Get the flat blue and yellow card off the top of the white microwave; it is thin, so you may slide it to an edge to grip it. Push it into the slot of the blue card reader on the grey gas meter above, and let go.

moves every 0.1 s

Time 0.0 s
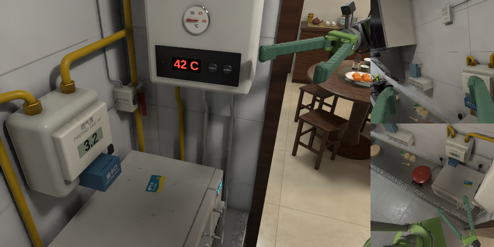C531 R560555414418507444444498583140e637511372

R500500500500500500460
R496502500502501500460
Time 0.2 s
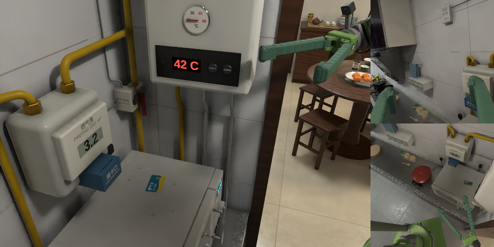C531 R560555414418507444444498583140e637511372

R490506501506503501460
R482510501510505503500
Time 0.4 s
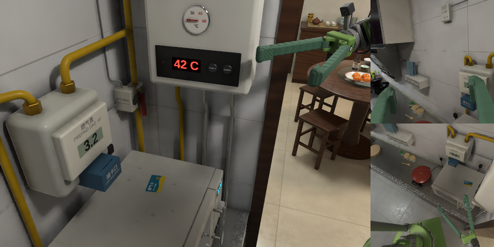C531 R558556414417509446445494583140e637511371

R473515502515508504500
R464521503520511504460
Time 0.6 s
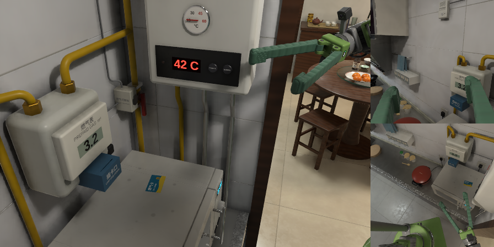C531 R550561415412512453452480585123e637511368

R456525503526513504460
R451529505530514502460
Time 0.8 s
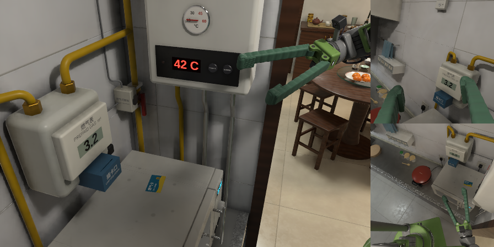C531 R540567415408517465461461583105e636510362

R448533507533515500460
R449534509535514498460
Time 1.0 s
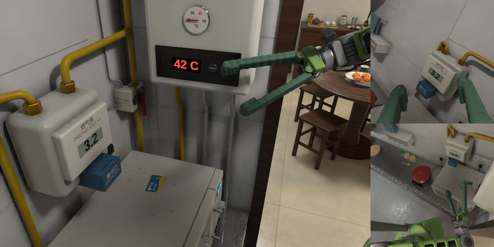C531 R528574417405524479469441574096e636509356

R452534512536513494460
R454535515535511490460
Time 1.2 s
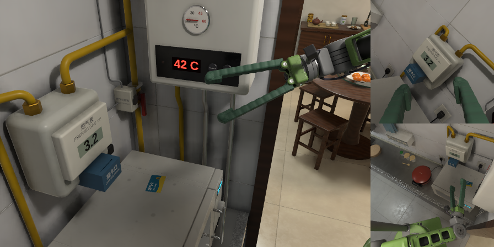C531 R517582420406532494471424559080e637508352

R457536517534510486460
R459538519534508483460
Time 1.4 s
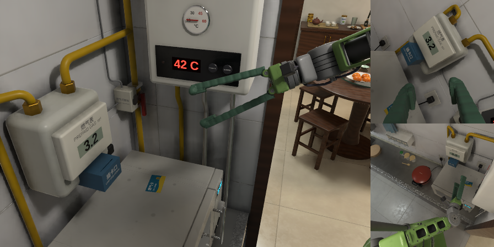C531 R508590424410542509465415540062e637508351

R462540520532506480460
R465542521530506477466
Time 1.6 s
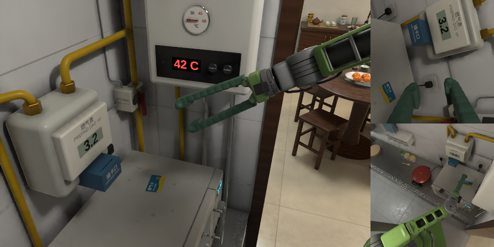C531 R501597427415549520456414526049e633509353

R467544521529505476500
R471542519527504477500
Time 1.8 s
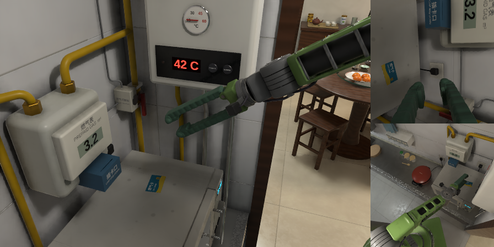C531 R494606432426558534441420509031e624510357

R477540516523504478500
R480538514520504478500
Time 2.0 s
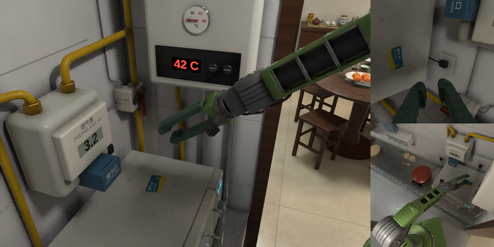C531 R489616435437562547429430498024e613513360

R480543514521504475500
R479550514522504473500
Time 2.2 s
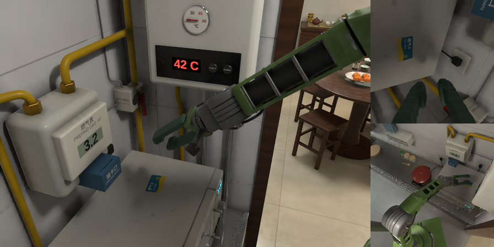C531 R484628439455565561414451489024e600517362

R480553512521505473500
R484550510519505475500
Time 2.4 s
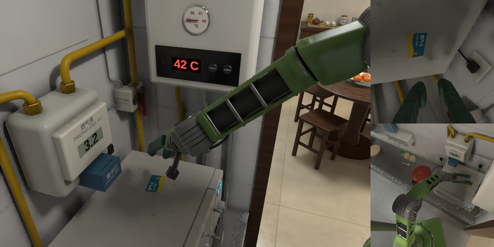C531 R480637441467564569407466487024e583527362

R488544508515504478500
R490538506510503482500
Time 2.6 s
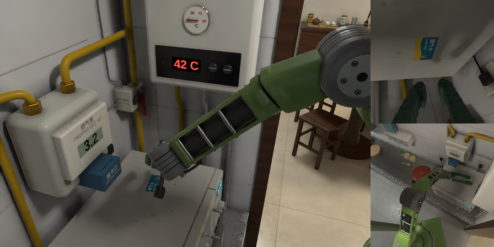C531 R477649443483560578401489488024e569538362

R493529504506503487500
R496520502504502492500
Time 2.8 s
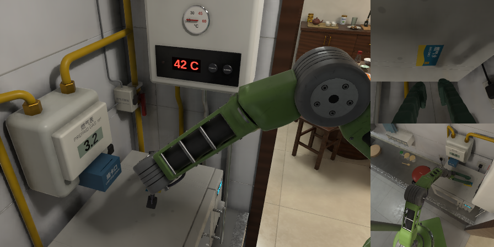C531 R476653444489559580401496489024e561547362

R498510502502501496500
R500503501501500499500
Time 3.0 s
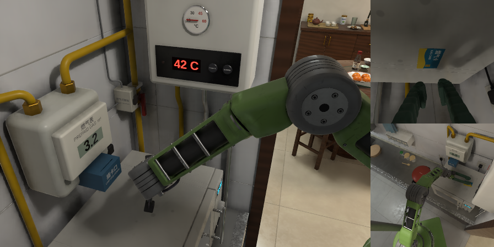C531 R476656444492558581400500490024e558550362

hold
hold
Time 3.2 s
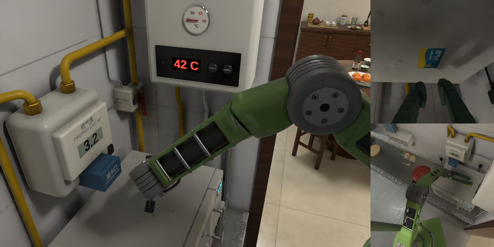C531 R476656444492557581400500490024e558550362

R499503501
R499507503
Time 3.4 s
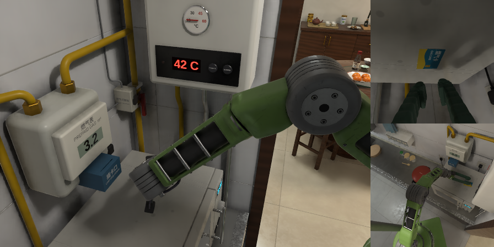C531 R476656444492557581401500490024e558550362

R499512505
R499515505
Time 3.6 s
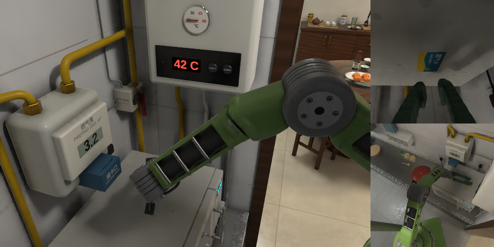C531 R475660445492558581400500490024e556552363

R499517506
R500519505
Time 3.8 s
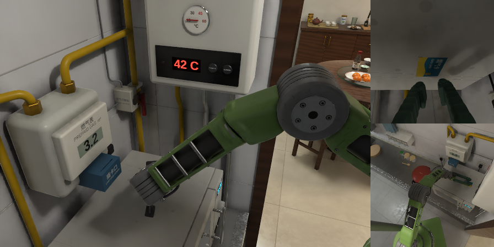C531 R475664447492557581400500490024e555554364

R500516503
R500513501
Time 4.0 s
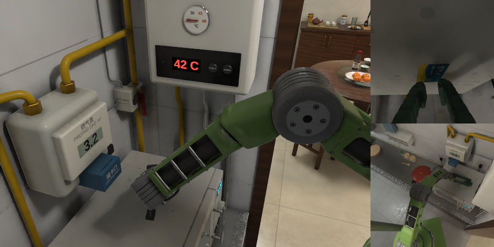C531 R475667447492557581400500490024e554557365

R499510501
R500507501
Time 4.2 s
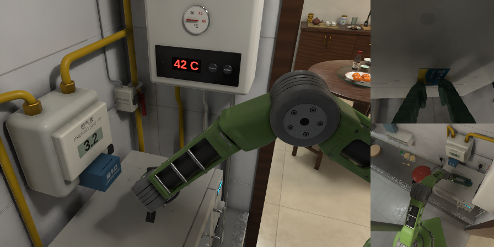C531 R475669447492557582400500490024e553558365

R502504500500497500500
R504503499500492500500
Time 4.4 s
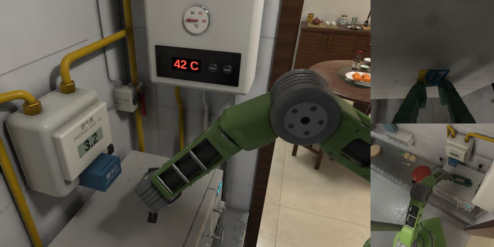C531 R475669447489557581401500487024e553557365

R508503499500487500500
R511502499499483500500
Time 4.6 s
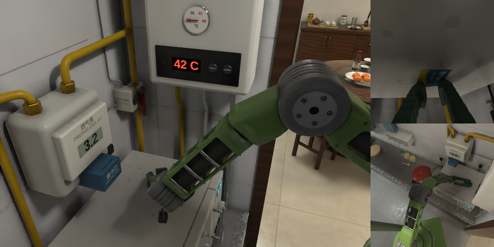C531 R477669447480556580403500476024e556553366

R515502498499479499500
R517502497499477499500
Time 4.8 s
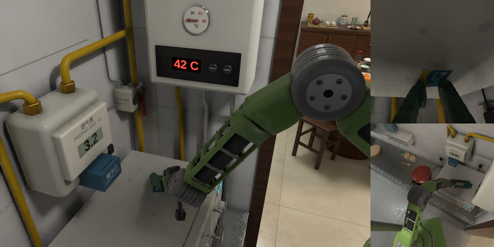C531 R480669447467557576408500460024e562547368

R517502496499477500500
R517502496499478500500
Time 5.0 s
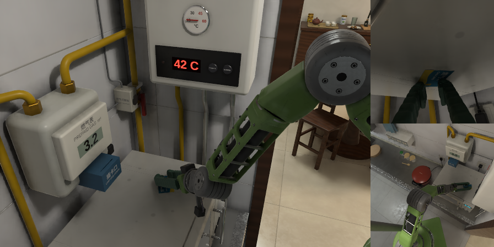C531 R484669446454557569417500445024e568541371

R517502495499479499500
R517503495499480499500
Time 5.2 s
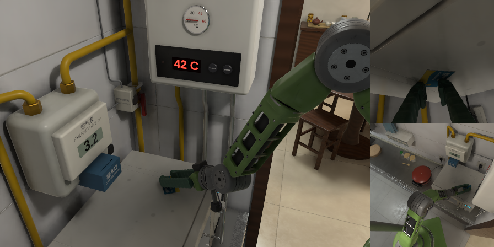C531 R487669445447557563424500435024e573538375

R517503495499480500500
R519503494500479500500
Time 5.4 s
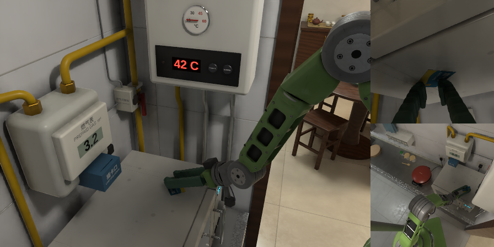C531 R491669444436557552437500422024e578535380

R520503493500478499500
R521503493499478499500
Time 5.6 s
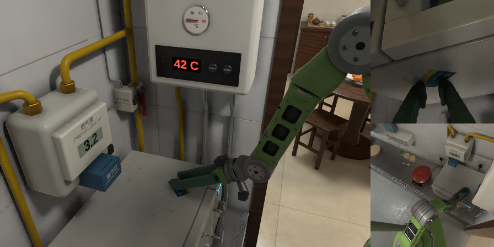C531 R496669442429557541451501413024e583534385

R522503493499477500500
R524503492500476500500
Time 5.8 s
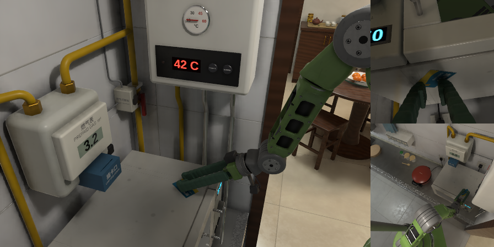C531 R501669440423557528466500406024e589533391

R525503491500476500500
R526502491499476499500
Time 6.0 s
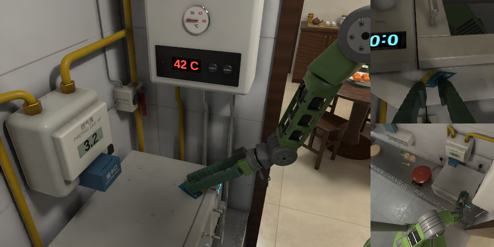C531 R506669438419557514483500401024e595533397

R528503490499475499500
R528503491500477500500
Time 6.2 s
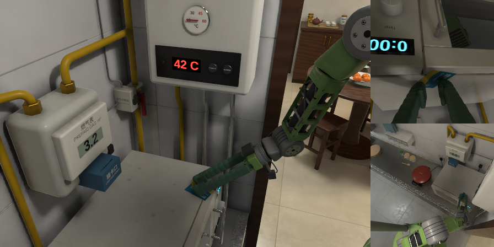C531 R513669436418557499501500400024e601534402

R526503492500479500500
R520504493500485499500
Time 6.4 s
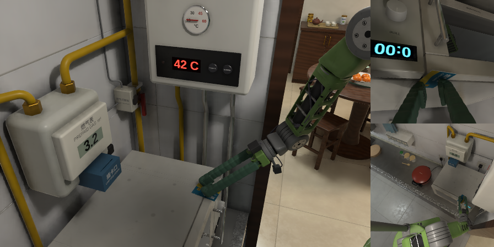C531 R518669434419557488515500401024e605535407

R515504495500492499500
R509504496
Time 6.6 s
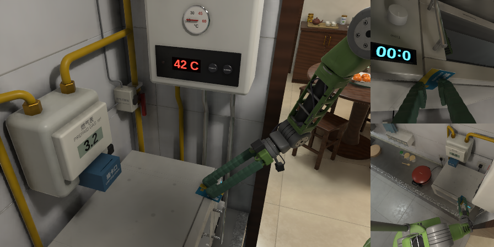C531 R520670433419557485519501402024e607535408

R504504498499499500500
R500503500
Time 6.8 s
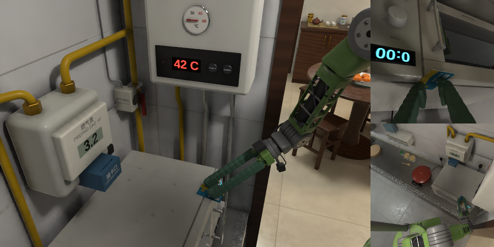C531 R522670433419557484520501402024e607536409

R499503501499500499500
hold
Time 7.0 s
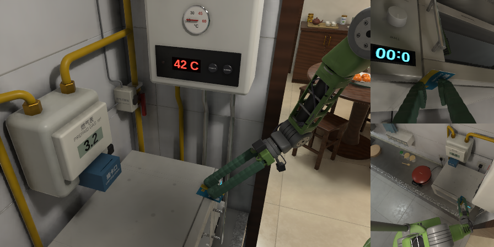C531 R522670433419557484520501402024e607536409

hold
R500498500499500500540
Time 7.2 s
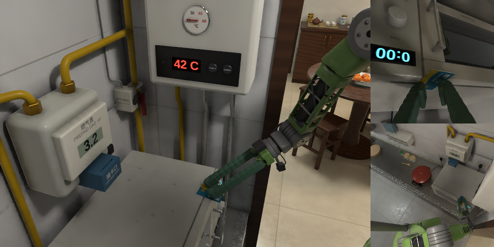C531 R522670433420557484520500402024e607536409

R501493500499501499540
R501489500499506498540
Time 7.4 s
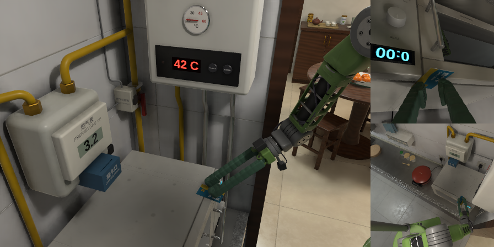C531 R522668433420558485518499402024e608534408

R502489499498512497540
R506492496497515496540
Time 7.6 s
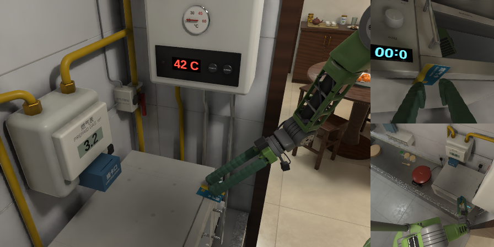C531 R523666432420560492508497400031e609531403

R510494495497516495540
R512497494497517495537
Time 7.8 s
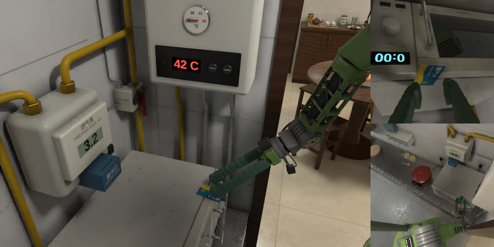C531 R526665431422563501495495400048e610526397

R513500493498517495500
R512504494498517495500
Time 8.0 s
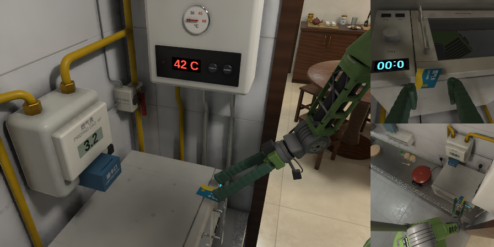C531 R528665430424565507485494401061e611523391

R510508495497517495500
R507511496497516495500
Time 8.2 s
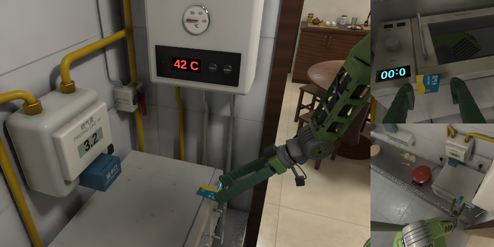C531 R530666428428568516472492404072e611521387

R505513498497515495500
R501516500498510496500
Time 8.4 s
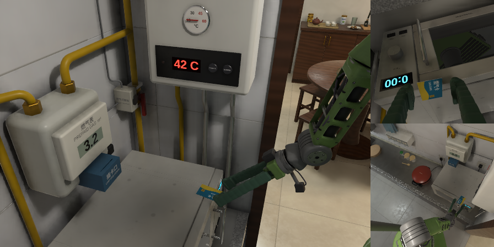C531 R531670428434571523459491409072e609520384

R497518501499504498500
R494514503
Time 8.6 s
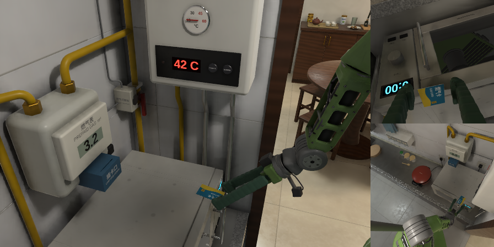C531 R530674428435572524457491410072e605522385

R494508503
R497503501
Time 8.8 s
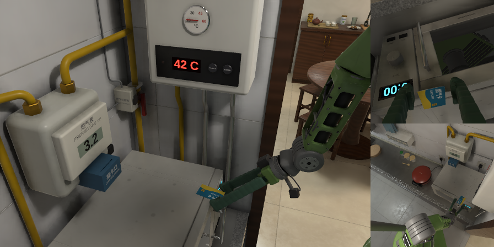C531 R529675429435572524458491410072e603524387

hold
hold
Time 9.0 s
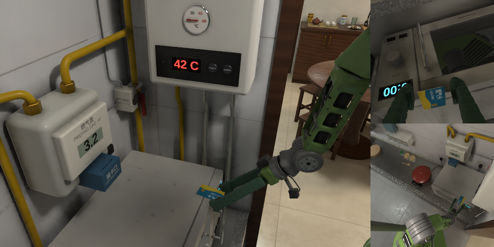C531 R529675429435572524458491410072e603524387

hold
R500500500500500500473
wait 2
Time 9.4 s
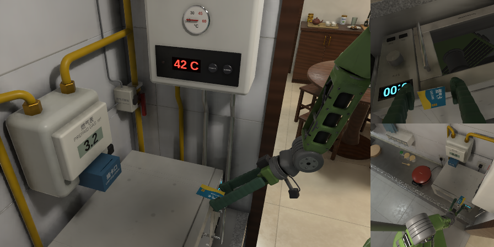C531 R529675429435572524458491410072e603524387

hold
hold
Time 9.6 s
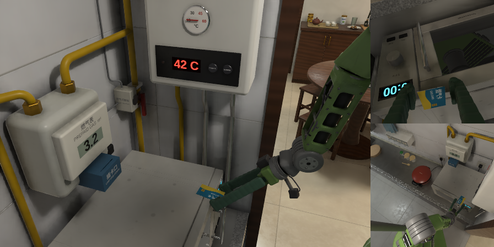C531 R529675429435572524458491410067e603524387

hold
hold
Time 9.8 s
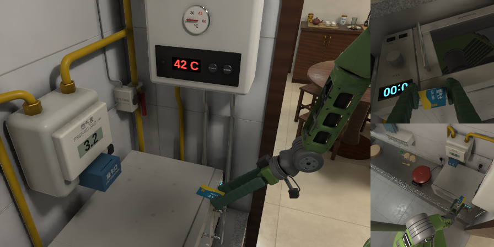C531 R529675429435572524458491410053e603524387

hold
hold
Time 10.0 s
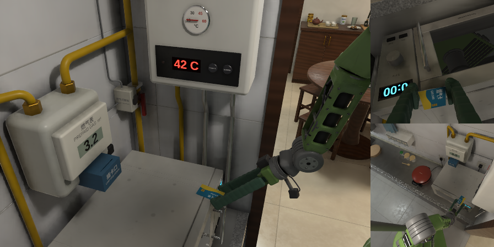C531 R529675429435572524458491410052e603524387

hold
R500500500500500500490
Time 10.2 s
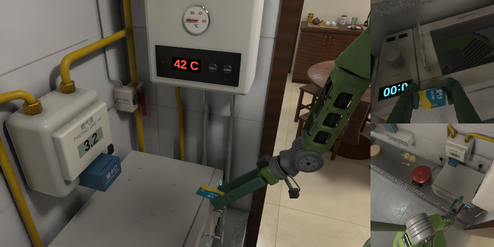C531 R529675429435572524458491410052e603524387

hold
R500499500501500500500
R500495499503498499500
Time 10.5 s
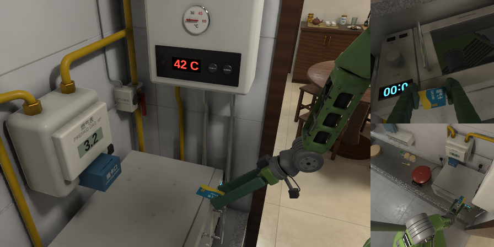C531 R529675429435572524458491410052e603524387

R499489498506495498500
R498482496510491496500
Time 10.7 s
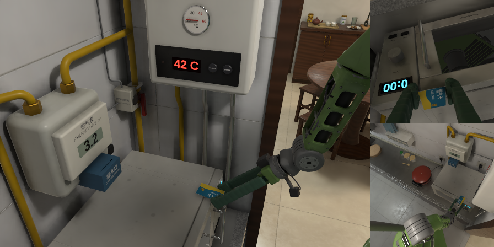C531 R529673428435572525461496408052e604522385

R495476495514487494500
R489470494518483493500
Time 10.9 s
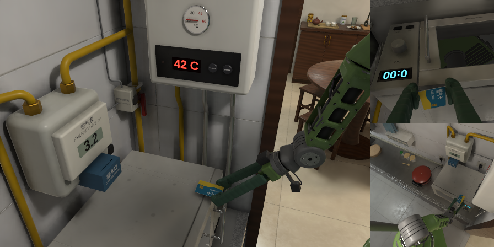C531 R528668427436572526470508405052e607519379

R483465493521480492500
R478463491523477491500
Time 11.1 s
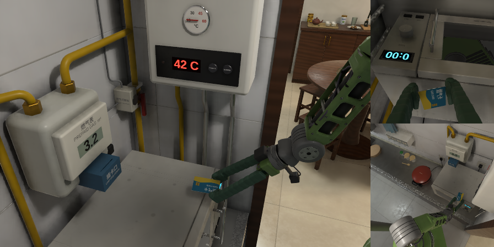C531 R524660426436572528485525404052e611516372

R473461489525476491500
R470461488525475491500
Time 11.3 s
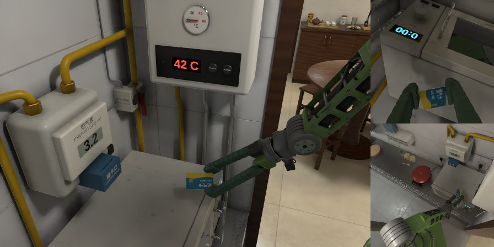C531 R519652423436571530505543410052e615513366

R467461487524474491500
R466462487524474491500
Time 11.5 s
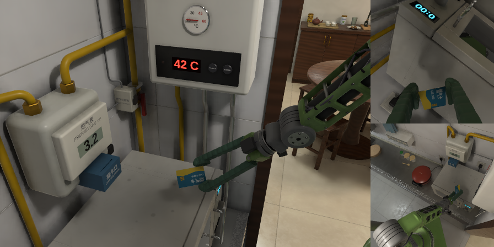C531 R512643421435570530526557422052e617512361

R465463486524475491500
R464462485525475490500
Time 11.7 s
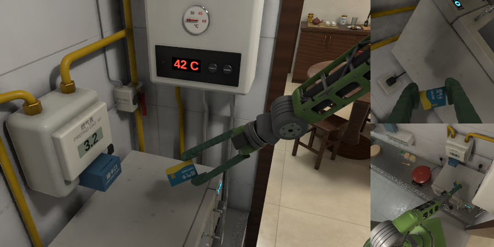C531 R504635418435569531544567441052e619511358

R464462484525474490500
R465463484524476491500
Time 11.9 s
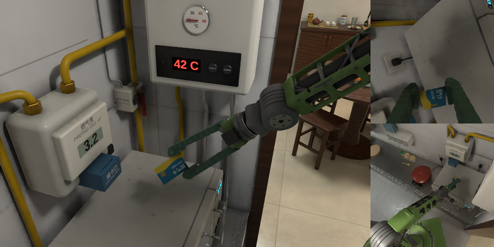C531 R498628415435569531556571458052e620511356

R466463485523477492500
R466462485523476492500
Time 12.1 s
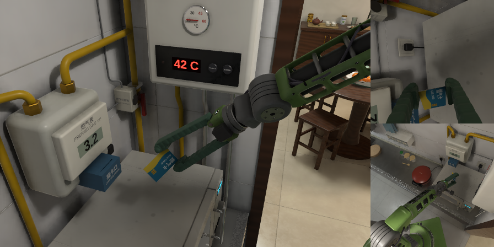C531 R488618411434568532569572489052e619511354

R465461485524475491500
R465463485525475491500
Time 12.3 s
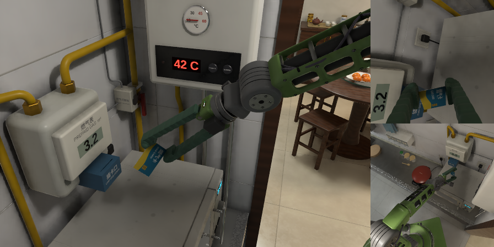C531 R481609408433567532574566515052e618511354

R464465485525475491500
R464469486525475491500
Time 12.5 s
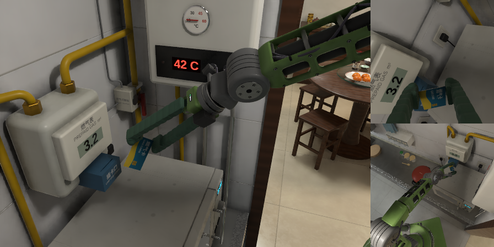C531 R473601404432566532573555540052e615511353

R464475487525475491500
R465484490525476491500
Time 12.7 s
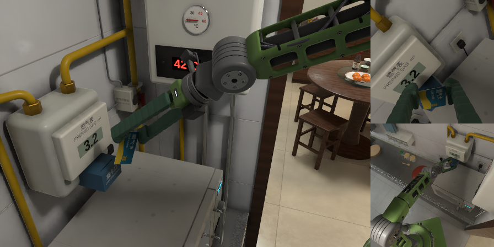C531 R465596401432566532567539563052e611513353

R468493493523478491500
R474500497520481493500
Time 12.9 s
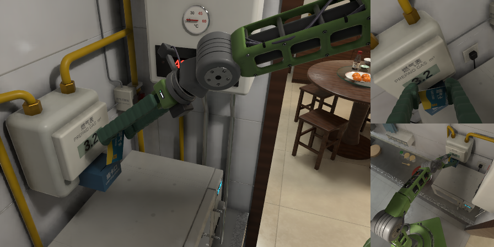C531 R458594399431565532558522579052e606514354

R480505499516484494500
R487507500512488495500
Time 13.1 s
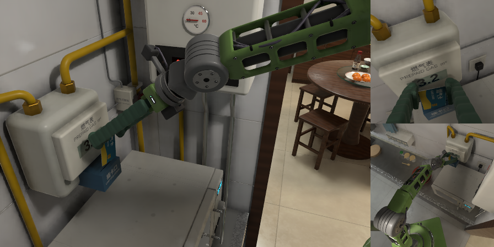C531 R453595399431565532548508587052e601516354

R491507501508492497500
R496505501504496499500
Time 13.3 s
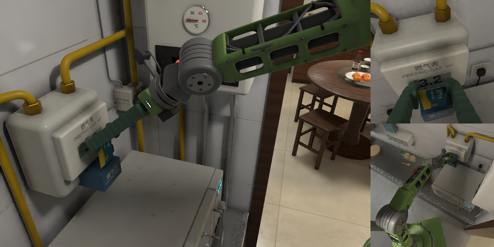C531 R451596399431565531543502590052e599517355

hold
R501500500500500500500
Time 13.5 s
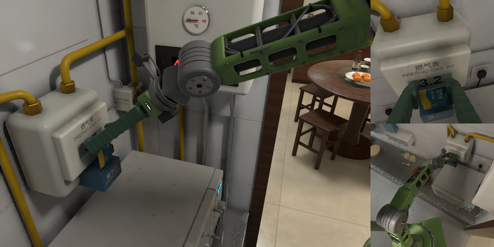C531 R451597399430565531541500591052e599517355

hold
hold
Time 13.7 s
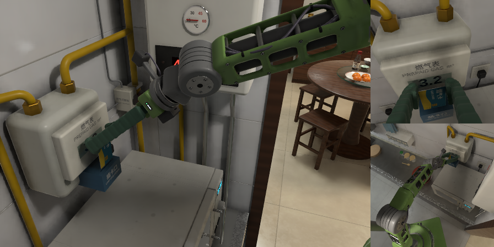C531 R451597399430565531541500591052e599517355

R499501500501500499500
R499502500502500499500
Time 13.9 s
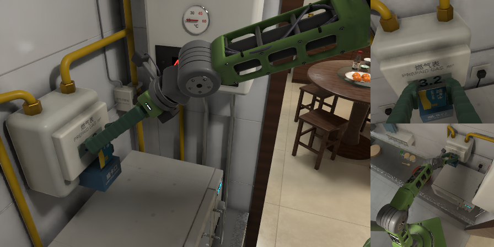C531 R451597399431565532541499591052e599517355

R499504500502500499500
R499505501
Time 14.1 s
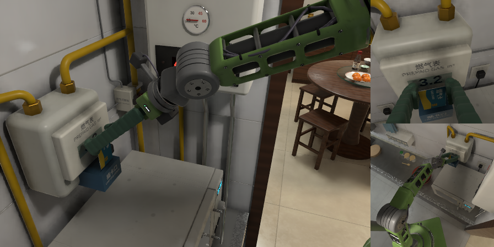C531 R450598399431565533541498591052e598517354

R498504501
R498504501
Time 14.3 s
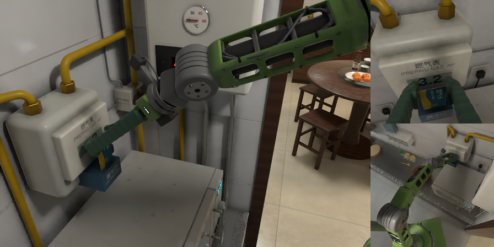C531 R450599400431565533541497591052e598518355

R499504500
R499503500
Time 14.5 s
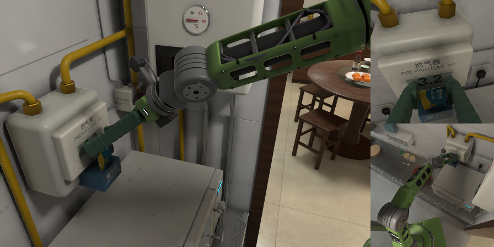C531 R450600400431565533541498591052e597518355

R499502500
R499502500
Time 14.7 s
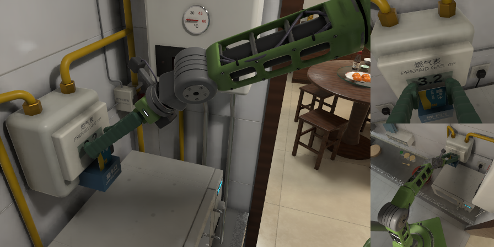C531 R450600400431565533541497591052e597518355

R500503500
R500503500
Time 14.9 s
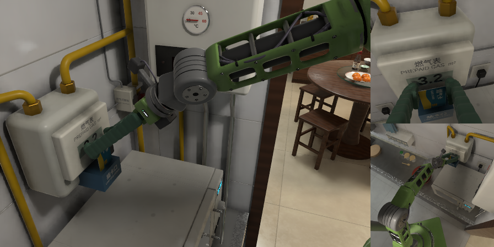C531 R450601400431565533541498591052e597518355

R500503500
R501503500
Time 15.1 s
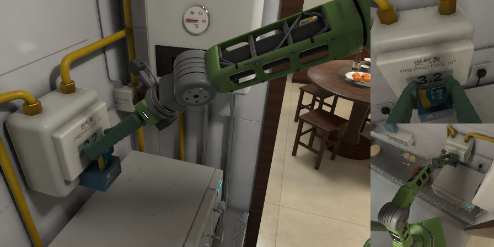C531 R450601400431565533541498591052e596518355

R501505500
R500505500
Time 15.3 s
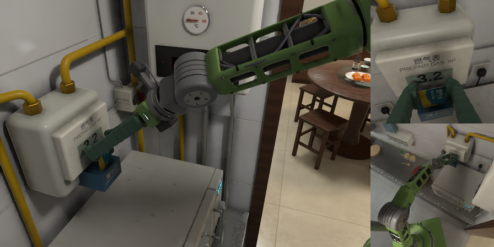C531 R450602400431565533541498591052e596518355

R500505500
R500505500
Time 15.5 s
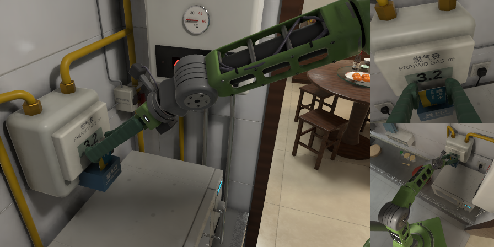C531 R450603400431565533541498591052e596518355

R500506500
R500506500
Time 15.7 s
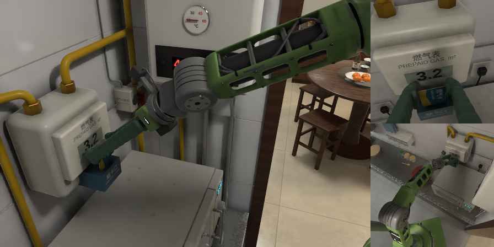C531 R450605400431565533541498591052e596518355

R500506500
R500505500
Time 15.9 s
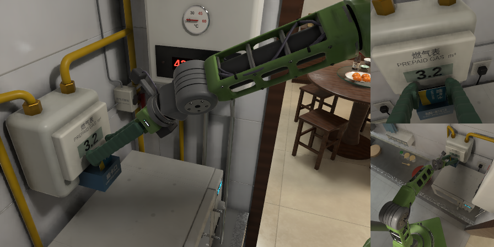C531 R450606400431565533541497591052e595519355

R500505500
R500506500
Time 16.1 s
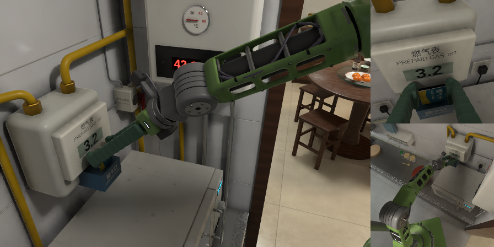C531 R450607400431565533541498591052e595519355

R500506500
R500505500
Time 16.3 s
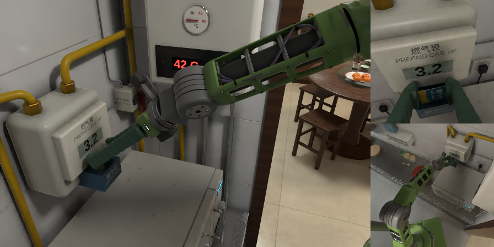C531 R450609400431565533541498591052e594519355

R500505500
R500504500
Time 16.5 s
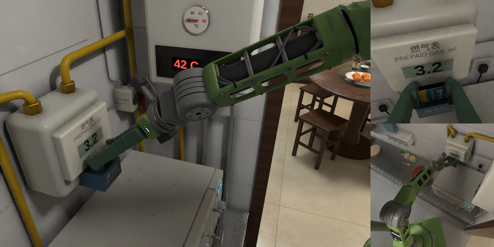C531 R450609400431565533541497591052e594519355

R500505500
R500506500
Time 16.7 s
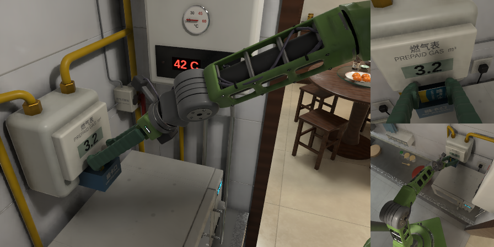C531 R450609400431565533541498591052e594519355

R499501500500500500500
hold
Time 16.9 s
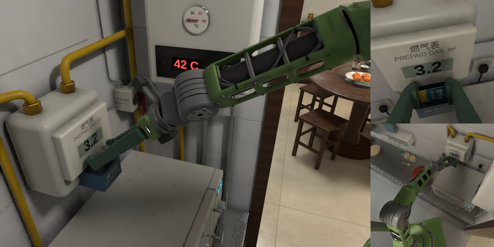C531 R450609400431564533541498591052e594519355

hold
R500501500
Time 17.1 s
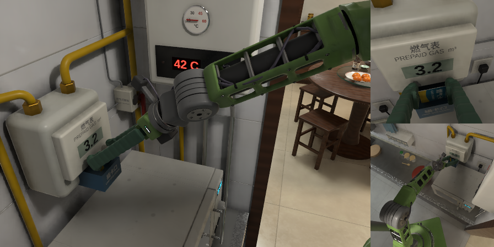C531 R450609400431564533541498591052e594519355

hold
hold
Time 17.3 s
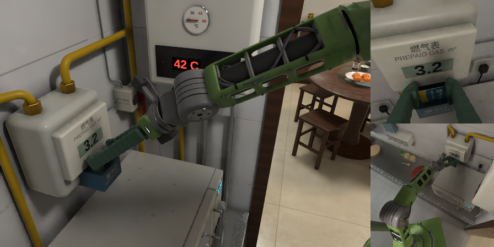C531 R450609400431564533541498591052e594519355

R500501500500500499538
hold
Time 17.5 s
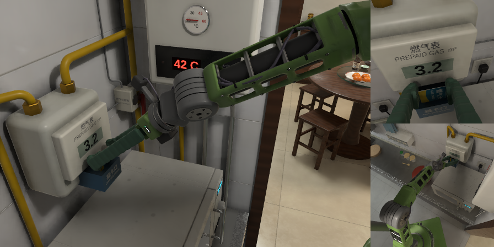C531 R450609400431565533541498591052e594519355

hold
hold
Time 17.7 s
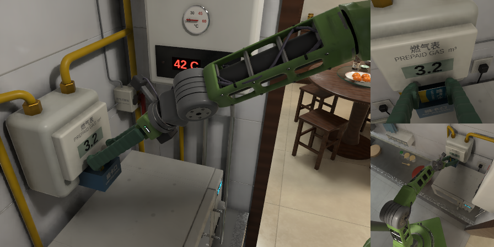C531 R450609400431565533541498591053e594519355

hold
hold
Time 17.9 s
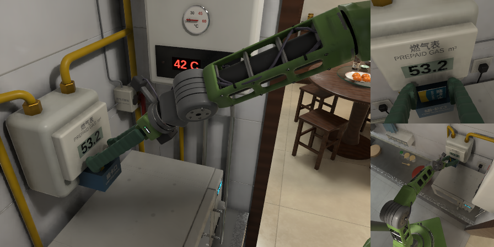C531 R450610400431565533541498591066e594519355

R500499500
hold
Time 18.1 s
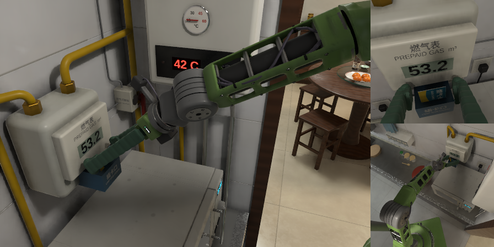C531 R450610400431565533541498591084e594519355

hold
hold
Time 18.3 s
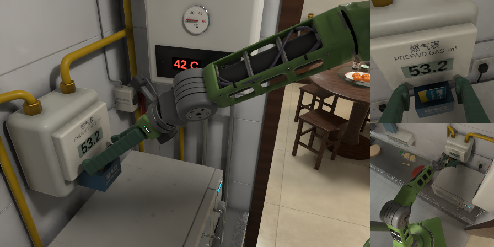C531 R450610400431565533541498591090e594519355

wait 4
R500499500
hold
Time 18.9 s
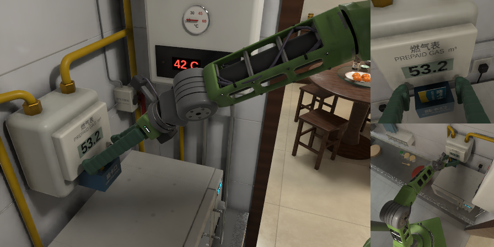C531 R450609400431565533541498591090e594519355

hold
R503497499
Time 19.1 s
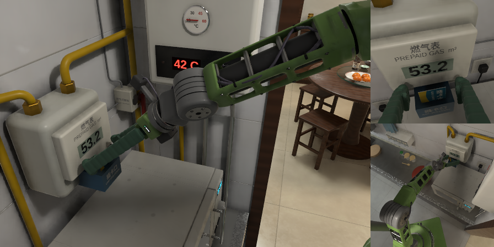C531 R450609400431565533541498591090e594519355

R508494497
R515488493
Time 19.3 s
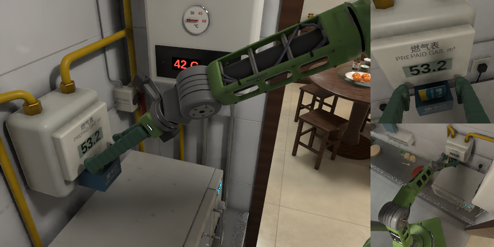C531 R452608399431565533541498591090e596518355

R522482490
R530478486
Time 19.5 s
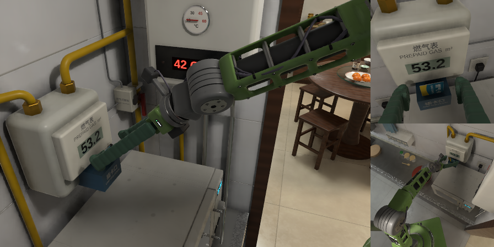C531 R457603396431565533541498591090e601516353

R536476484
R535477484
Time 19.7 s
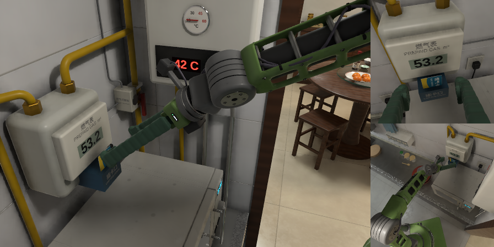C531 R466597393431564533541498591090e610513351

R532481486
R524487490
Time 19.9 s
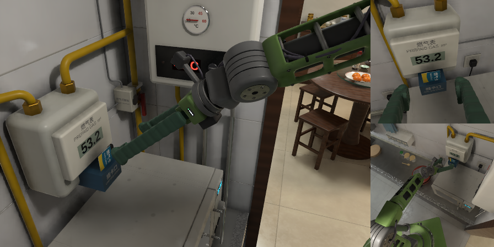C531 R472593390431564533541498591090e619510350

R517491492
R509495496
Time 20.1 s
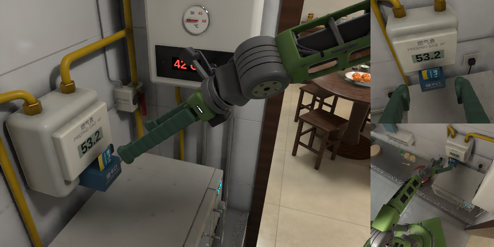C531 R475592388431565533541498591090e623510349

hold
R500500500
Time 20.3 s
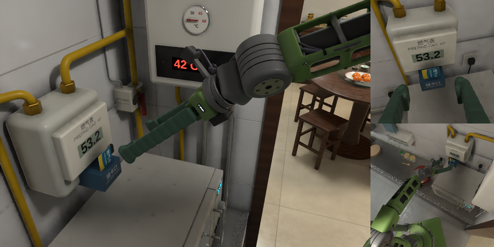C531 R476592388431565533541498591090e624509348

hold
hold
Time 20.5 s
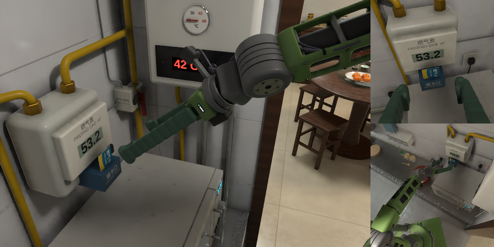C531 R476592388431565533541498591090e624510348

hold
hold
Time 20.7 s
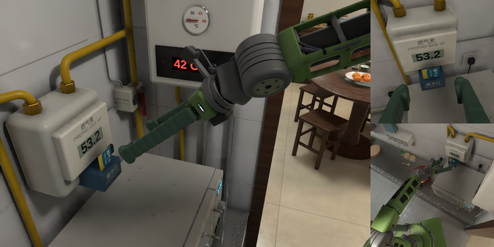C531 R476592388431565533541498591090e624510348

hold
hold
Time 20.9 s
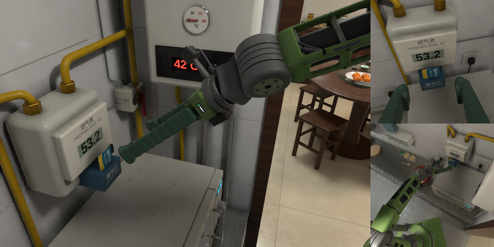C531 R476592388431565533541498591090e624510348

hold
hold
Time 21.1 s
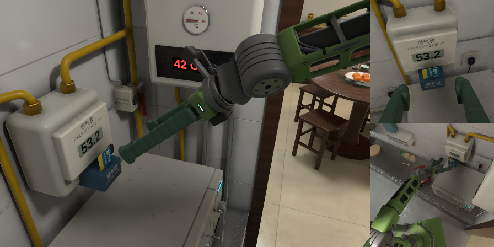C531 R476592388431565533541498591090e624510348

hold
hold
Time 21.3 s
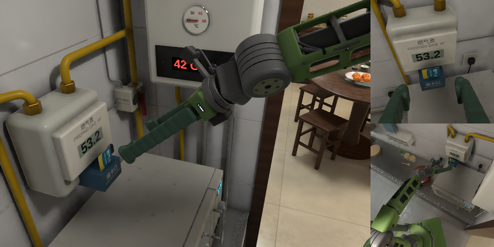C531 R476592388431565533541498591090e624510348

done
